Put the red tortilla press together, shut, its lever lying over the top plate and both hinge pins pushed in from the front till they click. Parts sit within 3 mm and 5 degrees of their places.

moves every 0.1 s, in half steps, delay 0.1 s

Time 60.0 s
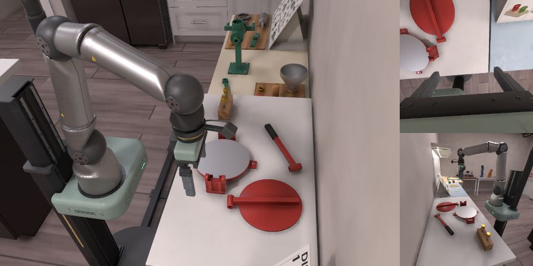C544 R485662380500600500480500402110e411593431

hold
R500504500
R500512500e500512500
R500524500e500526500
R500534500e500538500
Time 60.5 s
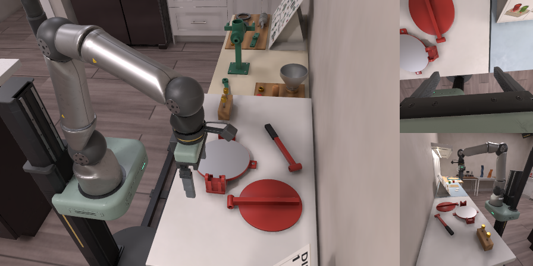C544 R485665380500600500480500402110e411595431

R500542500e500542500
R500552500e502542499
R500550500e502540499
R500544500e500540500
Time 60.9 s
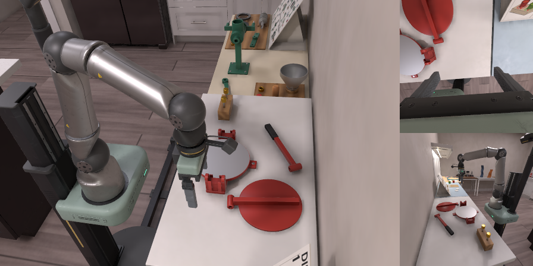C544 R485674380500600500480500402110e412602431

R500540500e500540500
R500538500e500540500
R500538500e500540500
R500540500e500540500
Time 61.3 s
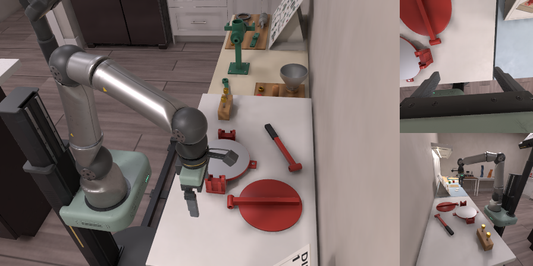C544 R485683380500600500480500402110e412611431

R500540500e500540500
R500538500e500540500
R500538500e500540500
R500538500e500540500
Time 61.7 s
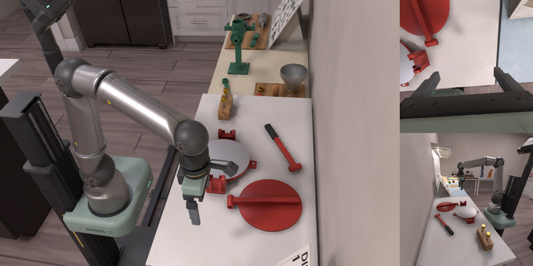C544 R485692380500600500480500402110e412620431

R500540500e500540500
R500542500e500540500
R500540500e500540500
R500538500e500540500
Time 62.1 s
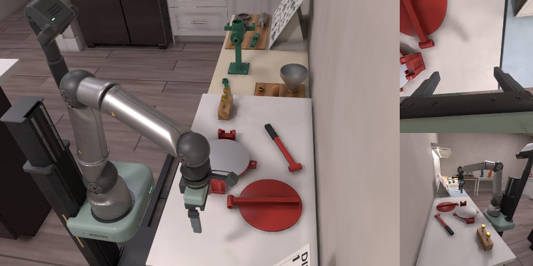C544 R485701380500600500480500402110e412629431

R500532500e498540501
R500522500e498534501
R500510500e498518501
R500502500
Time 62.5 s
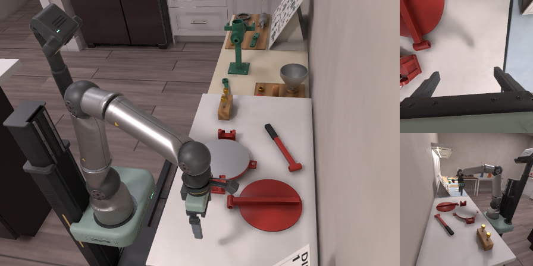C544 R485706380500600500480500402110e411637431

hold
hold
hold
R519504509500498500460
R538506519500498500460
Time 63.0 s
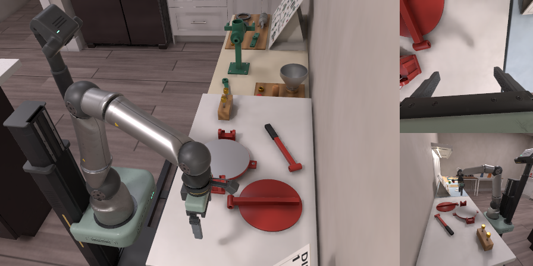C544 R486706380500600500480500402110e411638431

R562508532500496500460
R580508539500494500471
R593512547500492500500
R596512549500492500500
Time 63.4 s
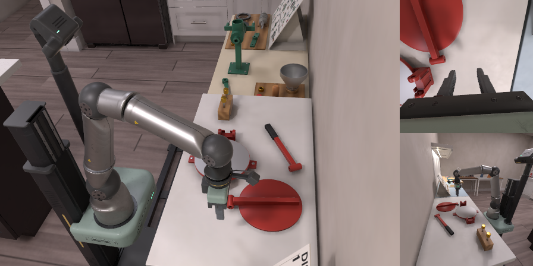C544 R501708387500600500484500401042e420639431

R596512549500492500500
R596514549500492500500
R590514544500494497500
R581516541500494497500
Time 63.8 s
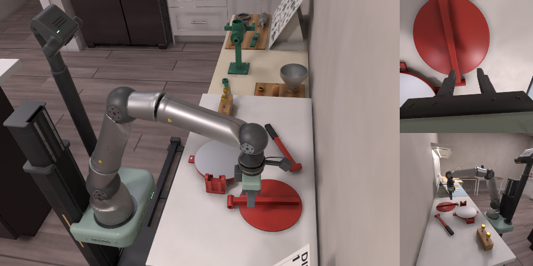C544 R524711399499600500490500400042e440647432

R554520528
R528524515500498500500
R510516503
hold
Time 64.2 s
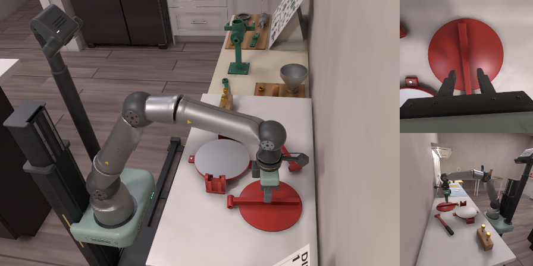C544 R532715403499600500492500400042e447651433

hold
hold
R499512498
R499524498
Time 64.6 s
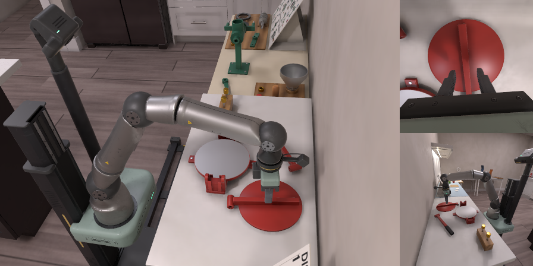C544 R532716403500600500492500400042e447651433

R500532500
R500534500
R500532500
R500526500
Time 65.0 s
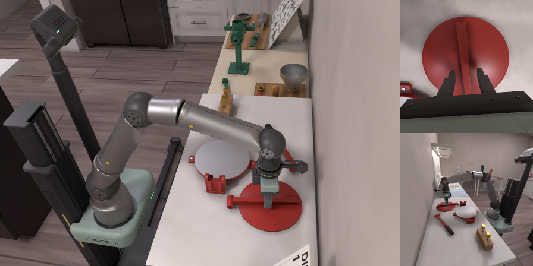C544 R532723403500600500492500400042e447651433

R500514500
hold
hold
R500500500499502498460
R500500500499502498460
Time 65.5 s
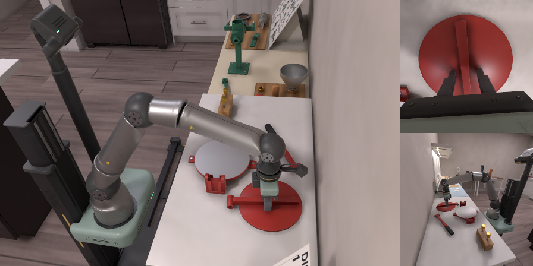C544 R532725403500600500492500400042e448652433

R500500500500500500460
hold
hold
R500500500500500500469
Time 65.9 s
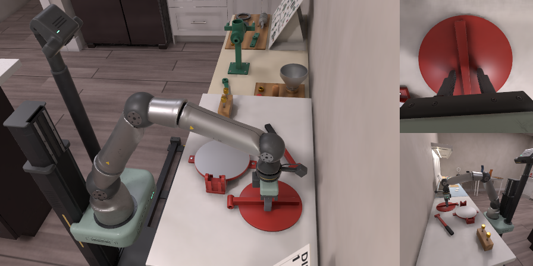C544 R532725403500600500492500400031e448651433

hold
hold
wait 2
R500476500
R498450501
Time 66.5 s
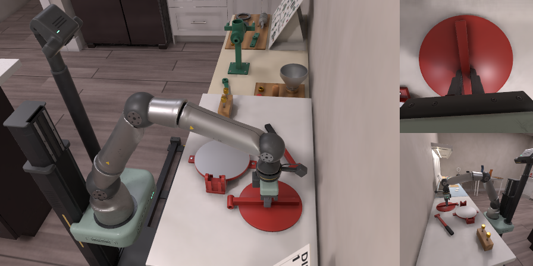C544 R532724403500600500492500400016e448651433

R497420502500502500500
R493404507500508500500
R483412527499528498500
R469432546499548498500
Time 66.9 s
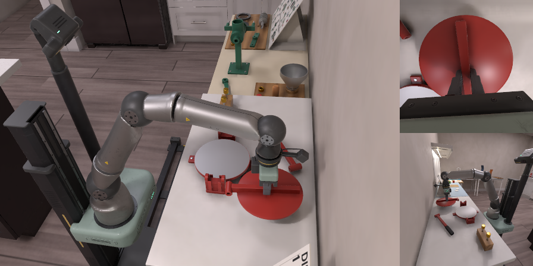C544 R531708404500600500486500401016e446650433

R461462562502558499500
R456484566502566499500
R456496569500568500500
R456498569501568502500
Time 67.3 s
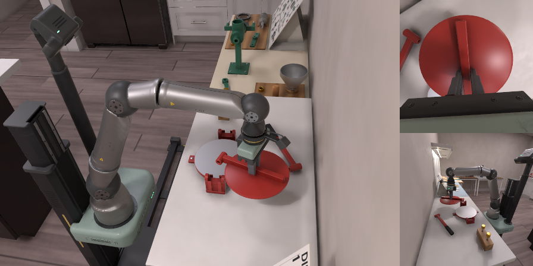C544 R522702418501600500442500418016e435645438

R456498569500568500500
R454496567500568500500
R454498570502570499500
R454498567502570499500
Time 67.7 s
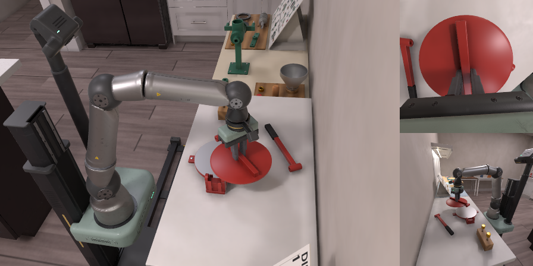C544 R512703433500600499409500459016e423640442

R454498570501568502500
R458498565501566502500
R466504552500552500500
R476506535500534500500
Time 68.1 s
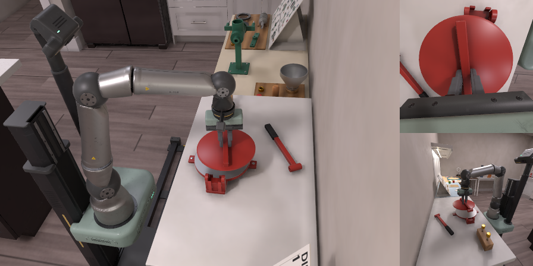C544 R503704447500600500400500509016e414638442

R488504518500518500500
hold
hold
hold
R500510500500500493500
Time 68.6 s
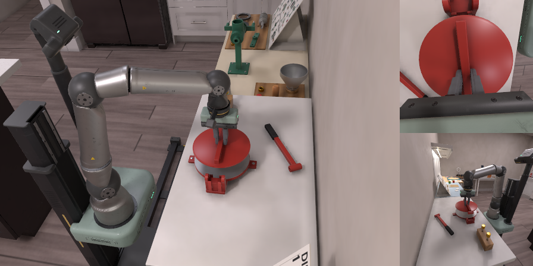C544 R501705451500600499402500520016e411637441

R500524500498500487500
R497526500497500485500
R496524501498500487500
R497518500
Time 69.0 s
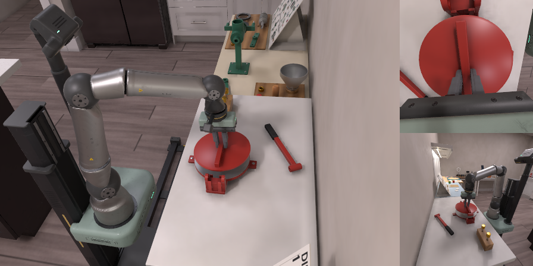C544 R501710451508600498402508520016e407637440

R498512501500500497500
R496508501
R491504501500500503500
R496506501501500512500
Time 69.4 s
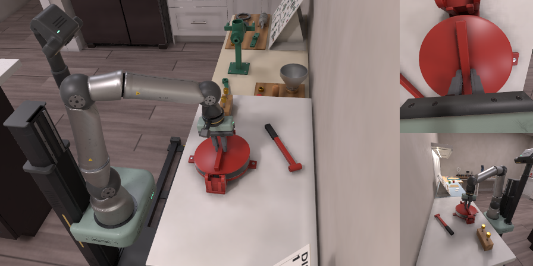C544 R500714451512599498403512520016e406637439

R500512500503498518500
R503516498503498515500
R502514499501498509500
R502508499
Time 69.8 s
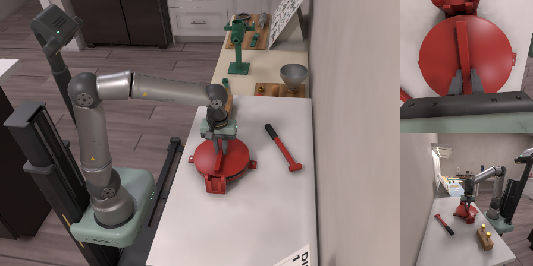C544 R500718451502600500402502520016e411637442

R501504502
R500498500500502500500
R500502500500502500526
hold
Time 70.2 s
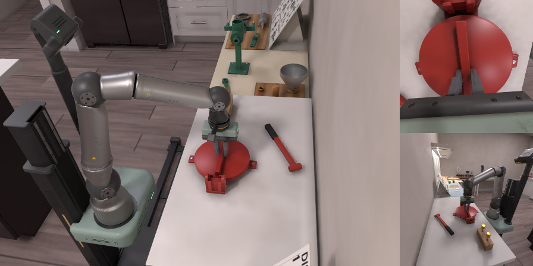C544 R500719451500600500402500520016e413638442

hold
hold
hold
hold
R500476500
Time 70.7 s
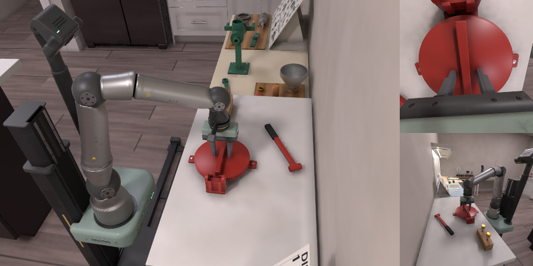C544 R500719451500600500402500520042e413638442

R507454503500498500500
R540454511500488500500
R580470522500478500500
R606490528500472500500e598532548
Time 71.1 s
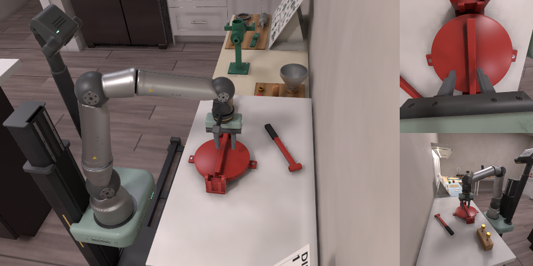C544 R506711452500600500401500514042e415638443

R615504531500470500500
R620512534500468500500
R620512530500468500500
R614514529500470500500
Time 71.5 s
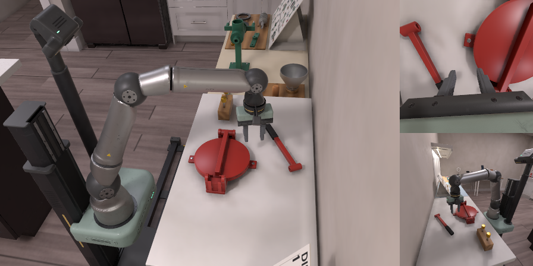C544 R531711459500600500400500491042e438647453

R606518528502472499500
R574524518500480497500
R540528511500490497500
R516516506
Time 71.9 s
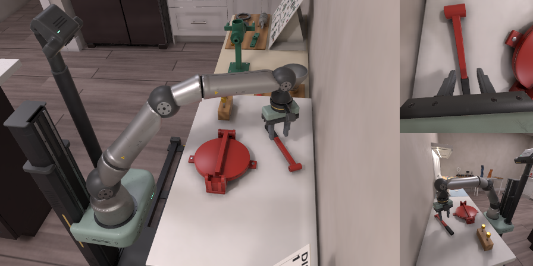C544 R550716464500600500403500474042e460663456

R506508501500500500500
hold
hold
R500512500
R500524500
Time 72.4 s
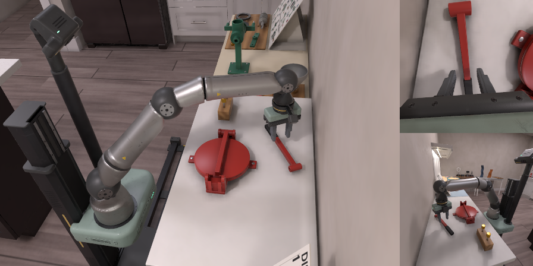C544 R551717464500600500404500474042e461665456

R500532500
R500534500
R500532500
R500524500
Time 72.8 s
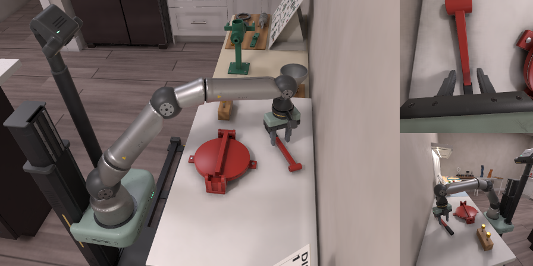C544 R551725464500600500403500474042e461665457

R500512500
R498504501
hold
R500500500500500500460
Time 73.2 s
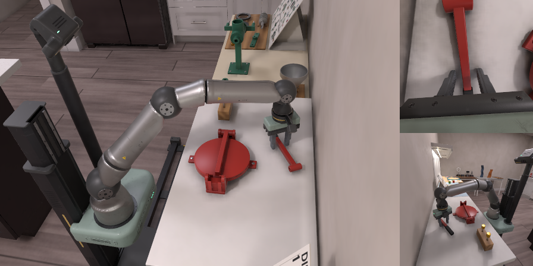C544 R551727464500600500404500474042e461665457

R502500499500500500460
R500500500500500500460
R500500500500500500484
hold
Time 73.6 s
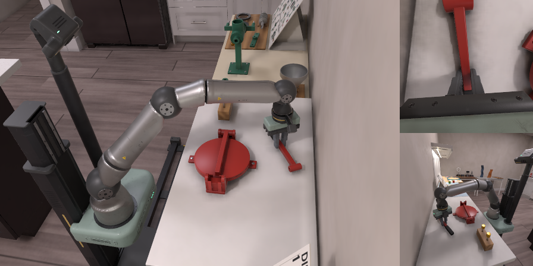C544 R551727464500600500404500474016e461665457

R500500500
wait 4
R500474500
R493450497
R465436488500508500500
R433438479500518500500
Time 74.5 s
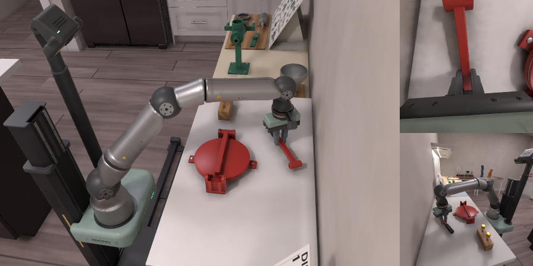C544 R551722464500600500404500474016e460664456

R406448471502526499500
R390464466501530502500
R382470462501530502500
R382472462500530500500
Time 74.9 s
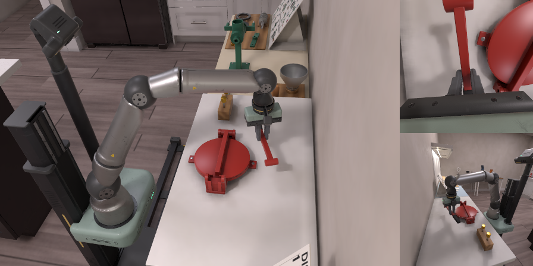C544 R532711458500600501400501492016e441649453

R384472462500530500500
R394476468501528502500
R421486475500522503500
R451496483500514503500
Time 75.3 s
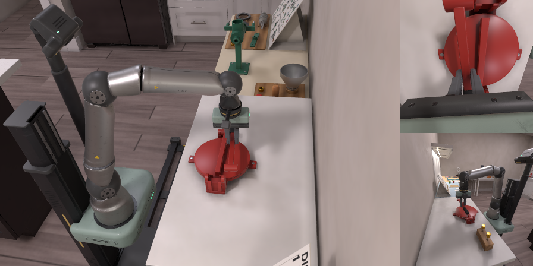C544 R507706450501600502401501514016e416639444

R478502493
hold
hold
hold
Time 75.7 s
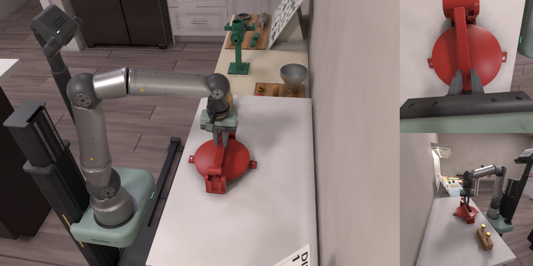C544 R500706448500600502402500520016e410637441

R500506500498500487500
R500514500495500476500
R497516500496500481500
R500516500
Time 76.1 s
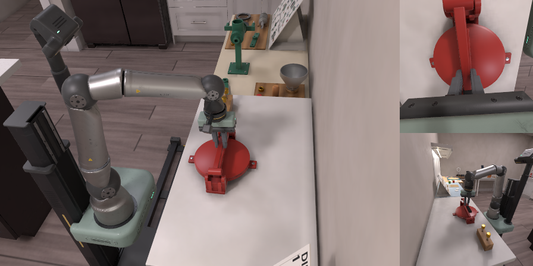C544 R500707448509600500402509520016e406637439

R496510501
R492508503500500503500
R494510502503500510500
R500516500504500519500
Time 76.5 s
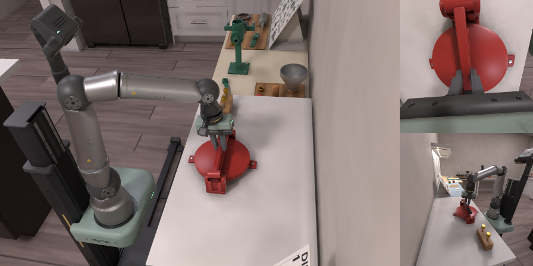C544 R499710449511599499402511519016e405637439

R503518498504502517500
R504518499501502509500
R502512499
R500508500
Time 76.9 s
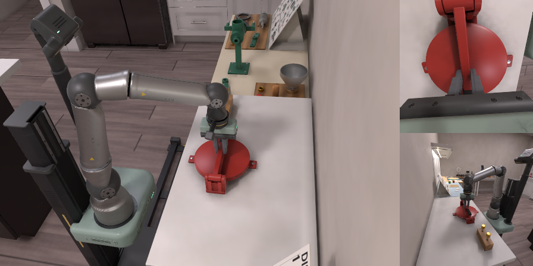C544 R500714448501600501402501520016e411637441

hold
R500502500500500500527
hold
hold
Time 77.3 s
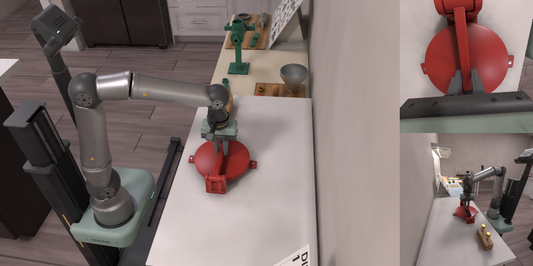C544 R500715448501600501402500520043e411637441

hold
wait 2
R498474501
R500450510506496501500
R507444551526488501500
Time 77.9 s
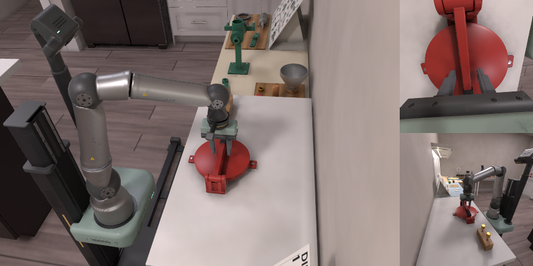C544 R500713448501600501402500520043e411637441

R514452596545480505500
R514464623560472504500
R514474633567470504500
R514476637570470504500
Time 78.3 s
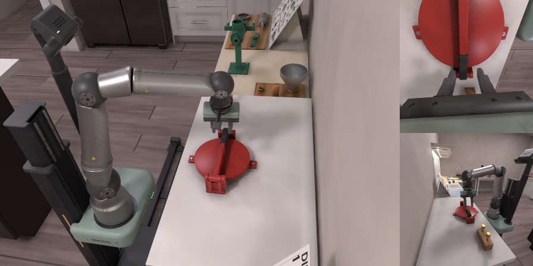C544 R502703466496595530400494505043e414638442

R514476637570468504500
R514476633567470504500
R513480621564472503500e566526531
R509496585548480502500
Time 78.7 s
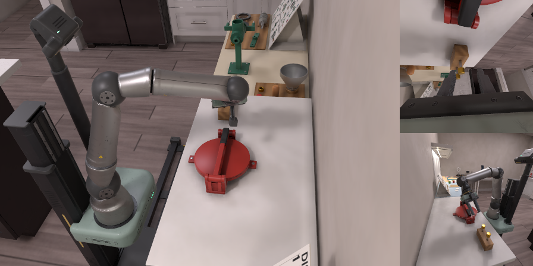C544 R505697499479565573403496476043e430643449

R506512550528490502500
R502512520513496501500
hold
hold
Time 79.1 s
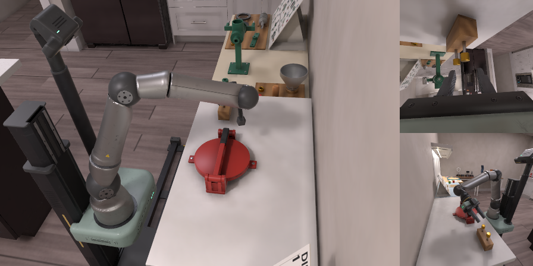C544 R506698508473551582405500468043e435645451

hold
R497510507
R495522513
R492530520
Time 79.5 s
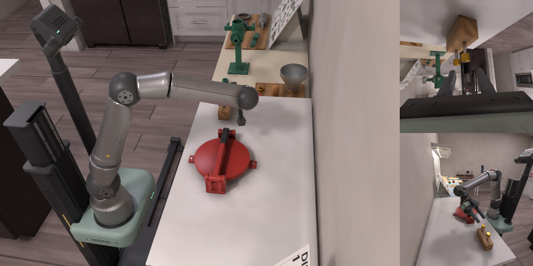C544 R506699509473550582405500469043e435645451

R492532520
R493528517501500502500
R497522512
R497512507
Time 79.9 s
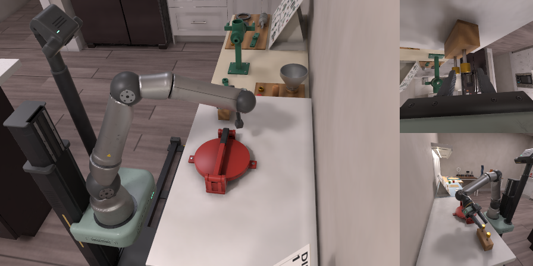C544 R504705513473550582405500468043e436646452

R500502503
hold
R500500500500500500460
R500500500500500500460
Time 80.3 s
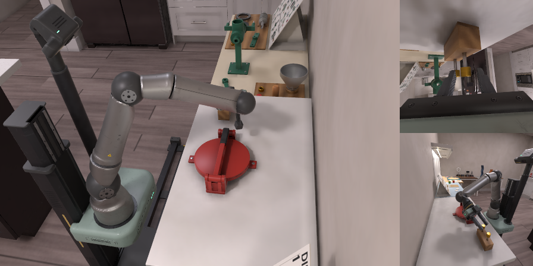C544 R504706514473550582405500468043e436646453

R500500500500500500460
R500500500500500500480
hold
hold
R500476500
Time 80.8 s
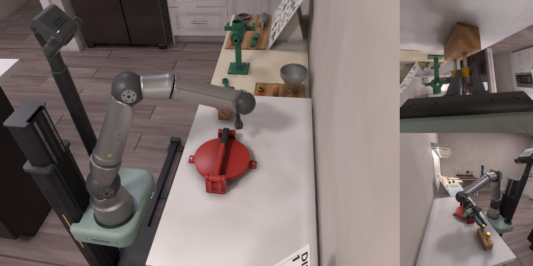C544 R504707514472550582405500468020e436646453

R500452500
R499432498499498498500
R497428495495496493500
R484456484481486477500
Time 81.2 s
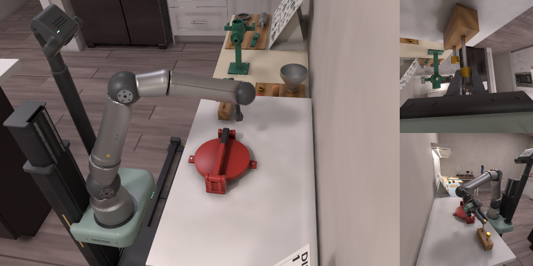C544 R504695514472551582405500468020e434645452

R471492474465474461500
R468512469459468453500
R470518468458468451500
R471520467456468453500
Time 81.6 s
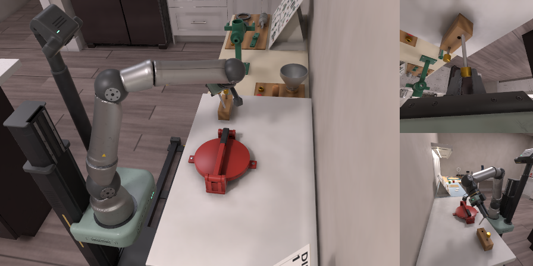C544 R497694507479580557419518445020e423641450

R470520465456468453500
R472522464456468453500
R473524465456468453500
R473528465458468451500
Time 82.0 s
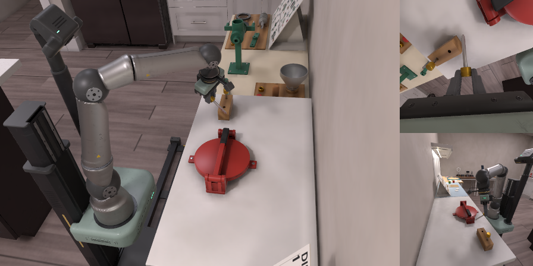C544 R492699500498596528439522423020e412638447

R470530462458470451500
R465536458459470453500
R457546457459470456500
R447560454465474461500
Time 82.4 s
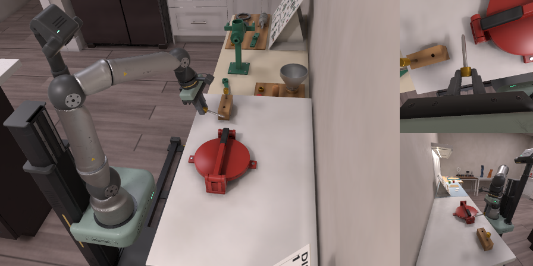C544 R485706492530595501466512407020e398636438

R446568455473480470500
R467560467484490482500
R492546481493496493500
R503524493
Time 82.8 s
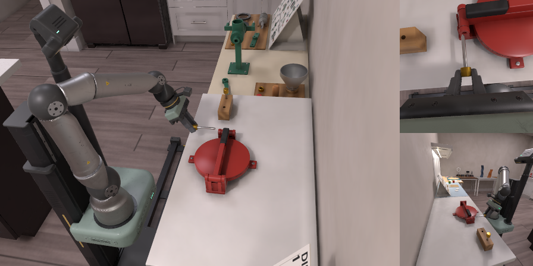C544 R476719484549587491479501402020e387637430

R500506497
hold
hold
R507500500
R518502497
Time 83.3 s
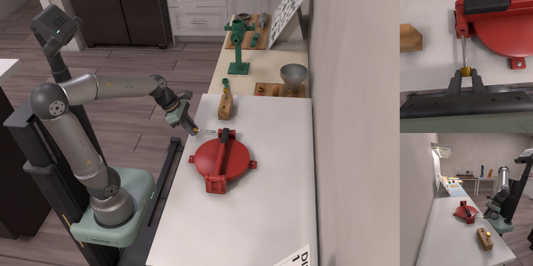C544 R477721483549587490480500402020e388637430

R524502495
R524500495
R528498495
R534500493
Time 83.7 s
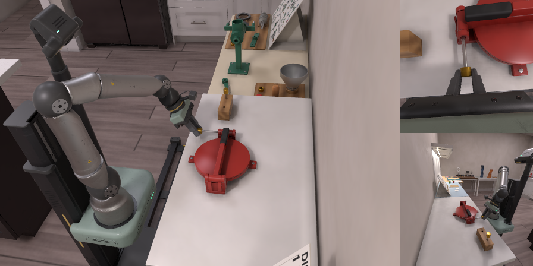C544 R481722483549587490480500402020e390636432

R541500493
R547498491
R549500490
R547498491
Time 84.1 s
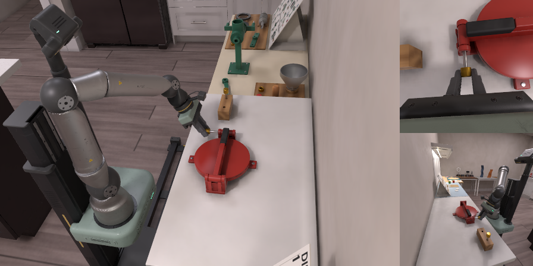C544 R489722481548587490480500402020e394636436

R536500492
R528500495
R517500496
hold
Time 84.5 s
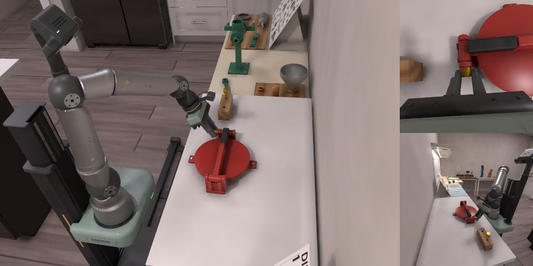C544 R495721480548587490480500402020e398636438

hold
R504500499
R500500500
hold
hold
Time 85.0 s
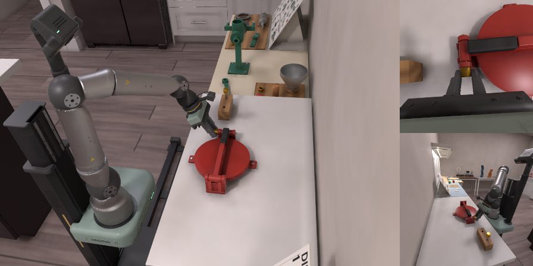C544 R495721480548587490480500402020e398636438

R498500501499500498523
hold
hold
hold
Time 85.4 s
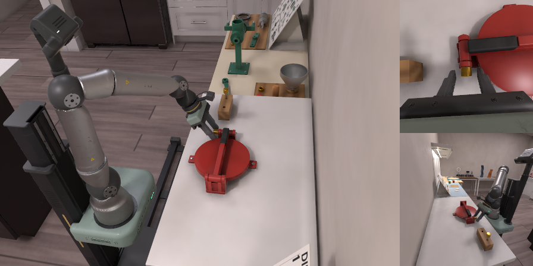C544 R495721480549587490480500402043e398636438

R496486501
R488464501
R489448513505506511500
R498442531518514529500
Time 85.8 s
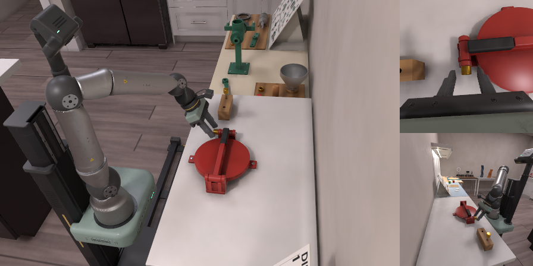C544 R493716480548587490479500402043e396636437

R509454547529520543500
R516470557534524552500
R523482563538524556500
R524482564541526557500
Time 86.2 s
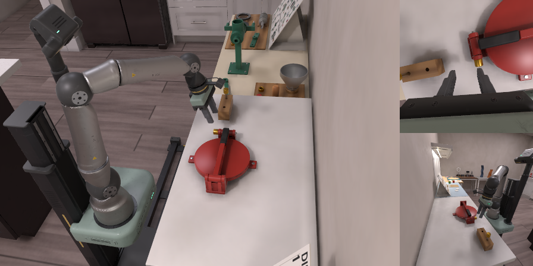C544 R495708489521598502465510407043e405637443

R527480565541528557500e596528555
R527480565539526558500
R526478567541526557500
R530474562541528557500
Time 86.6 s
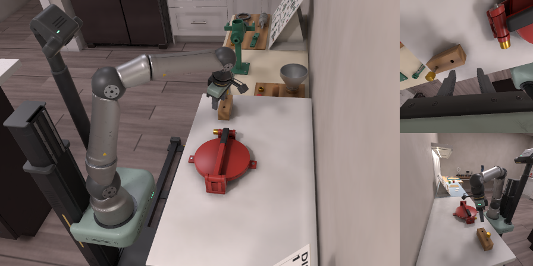C544 R500703503483594531442515420043e426642454

R531474564539526558500
R531474564539526558500
R528484553536524550500
R521500537526518536500
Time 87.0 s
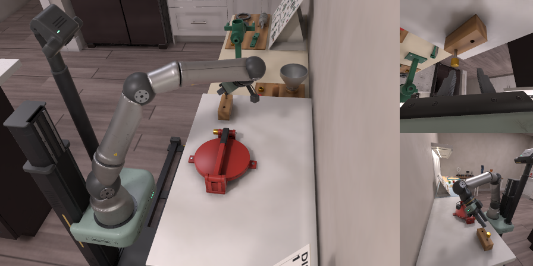C544 R507697517457567561422507437043e445652458

R513510522515510521500
hold
hold
hold
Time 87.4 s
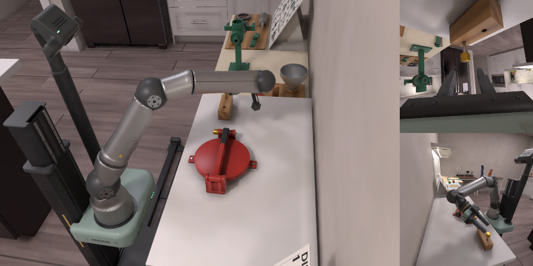C544 R510698523452550572417500444043e451656458

R497512507
R492522513
R490530517
R490532517
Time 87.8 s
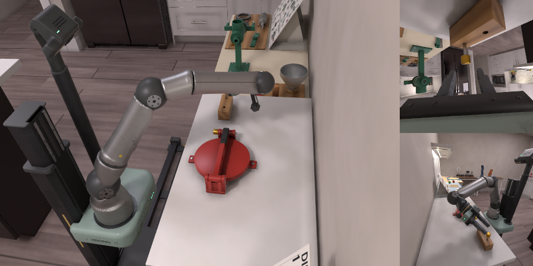C544 R509700524452550572417500445043e451656459

R490528517
R492520513
R496512505
hold
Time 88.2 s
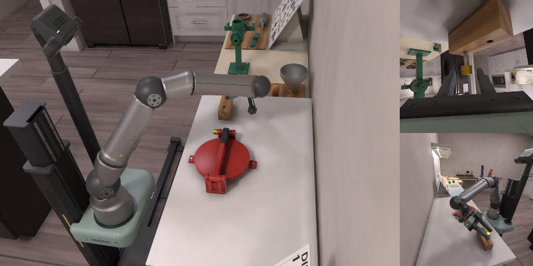C544 R507706528452550572417500445043e450656460

hold
R500498500500500500460
R500498500500500500460
R500500500500500500460
R500500500500500500480
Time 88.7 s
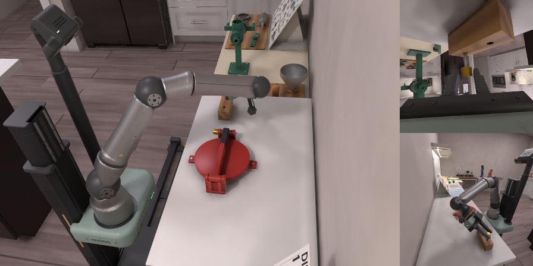C544 R507706528452550572417500445020e450656460

hold
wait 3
Re497500510
Re493502522
Re491504526
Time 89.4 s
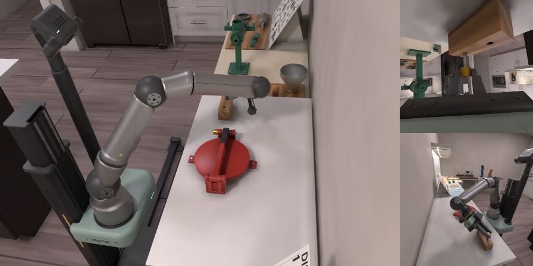C544 R507706528452550572417500445020e450657462

Re493504527
Re493504527
R500490500e492502523
R500470500e491498509
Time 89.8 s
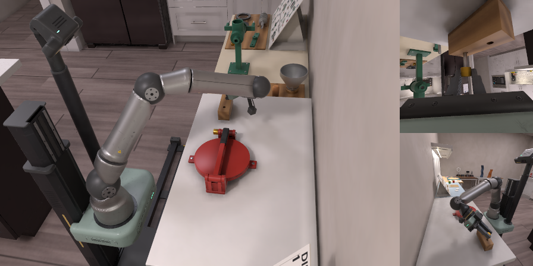C544 R507706528452550572417500445020e448657467

R500446500
R499426496499500498500
R489434474493496490500
R466466431484488474500
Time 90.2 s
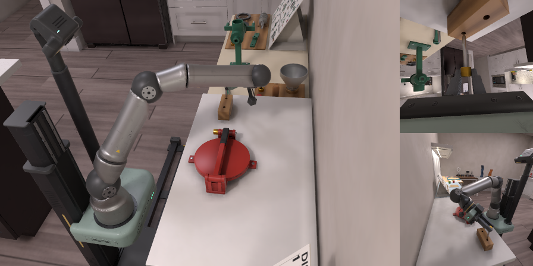C544 R506694527453552571417501444020e447656467

R451496397475482461500
R446508384470480458500
R448516382469480456500
R448518382469478456500
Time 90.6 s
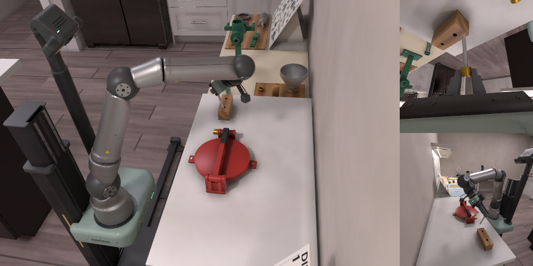C544 R496693505463575554426512433020e432645458

R448520380469478456500
R450522381469478456500
R450524381469480456500
R452526384469480456500
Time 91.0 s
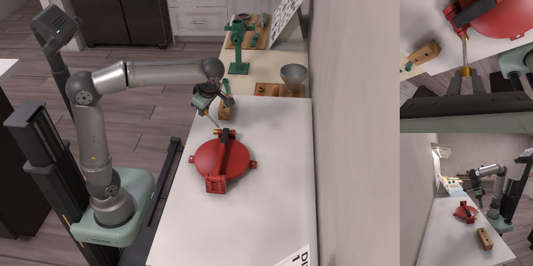C544 R485697479485594531443517420020e409637443

R453528383469480456500e391508396
R455530385469480456500
R453530386470480458500
R454532388470480458500
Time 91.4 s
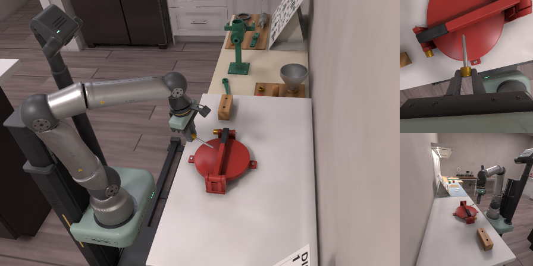C544 R475704454514599509461514409020e385638421

R454532390470480458500e377558428
R454532395471482459500e380572426
R466532414477484467500e408572430
R487534448486490480500e454544459
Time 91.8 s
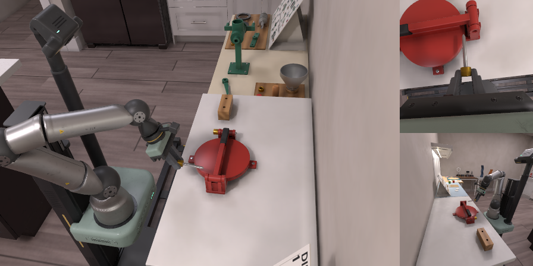C544 R465711430543590493477503403020e358651404

R502528479491496491500e486514490
R503514493496500498500
hold
R500500500
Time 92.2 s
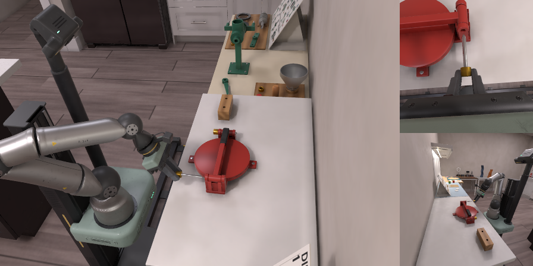C544 R465715426549587490480500402020e352656399

hold
R503500500
R510500497
R519500496
R524500495500498500500
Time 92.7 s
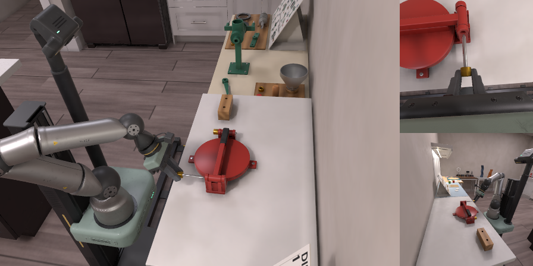C544 R466716425549587490480500402020e353656399

R527500496
R530500493
R537500493
R545500490e543476511
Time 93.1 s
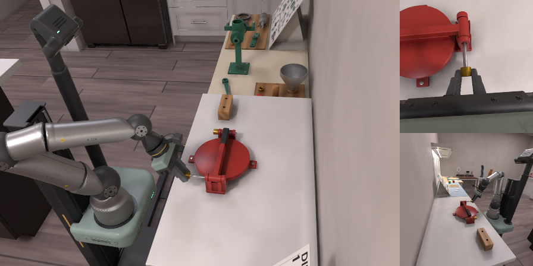C544 R472716424549587490481500402020e358652401

R547498491e543478511
R547498491e539480514
R543500491
R531500492
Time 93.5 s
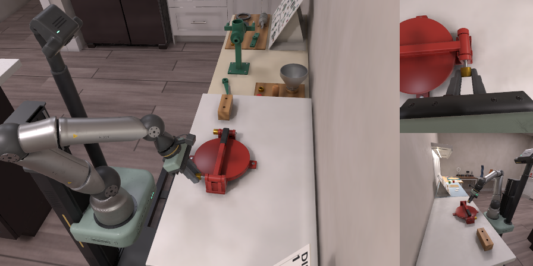C544 R481716422548587490481500402020e367647404

R524498495
hold
hold
R504500499
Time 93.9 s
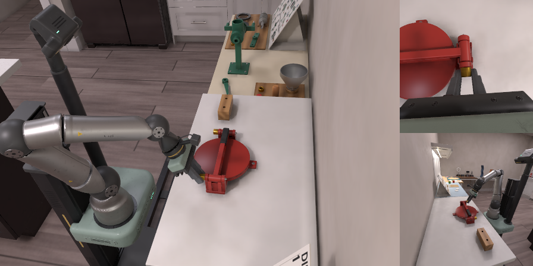C544 R484716422547588490481500402020e370646405

R500500500
hold
hold
R498500501500500500523
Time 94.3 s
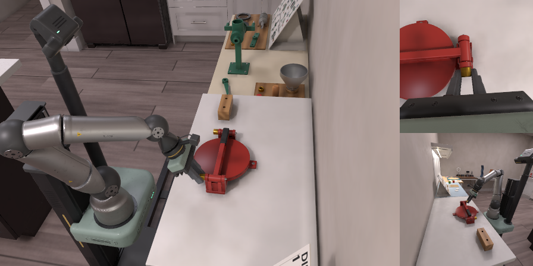C544 R484716422548587490481500402020e369646405

hold
hold
hold
R497490500
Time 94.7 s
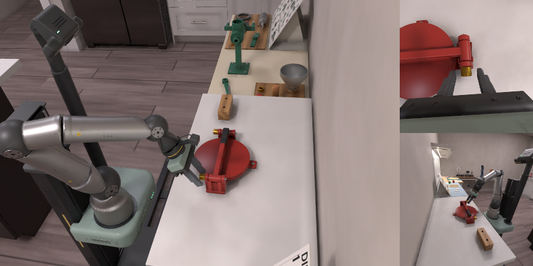C544 R483716422548587490481500402043e369646405

R491472501
R488446501
R490420503e484512482
R496406501e494508485
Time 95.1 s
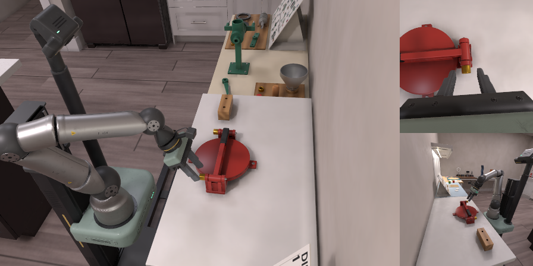C544 R482707422548587490481500402043e367647404

R506404498e508498497
R513420498500500500500e515492504
R512444499e513492505
R507470500
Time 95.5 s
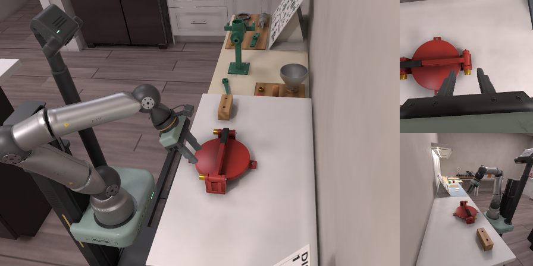C544 R483688422549587491481500402043e367647402

R504488499
hold
hold
hold
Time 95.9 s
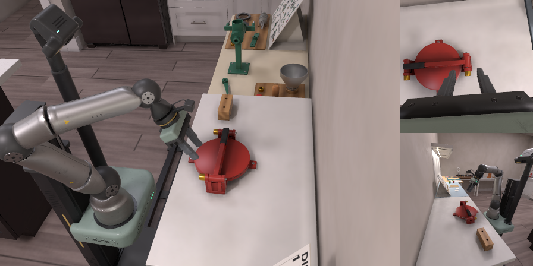C544 R483685422549587490481500402043e369647403

hold
hold
hold
hold
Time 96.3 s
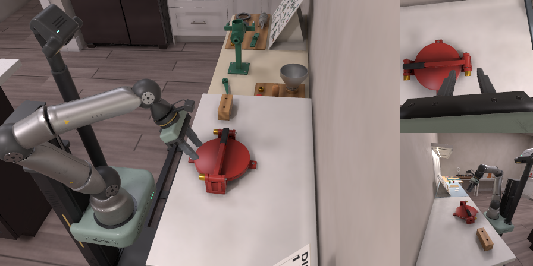C544 R483685422549587490481500402043e369647403

hold
hold
hold
hold
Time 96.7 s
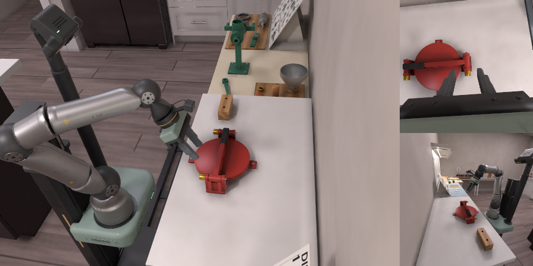C544 R483685422549587490481500402043e369647403

done
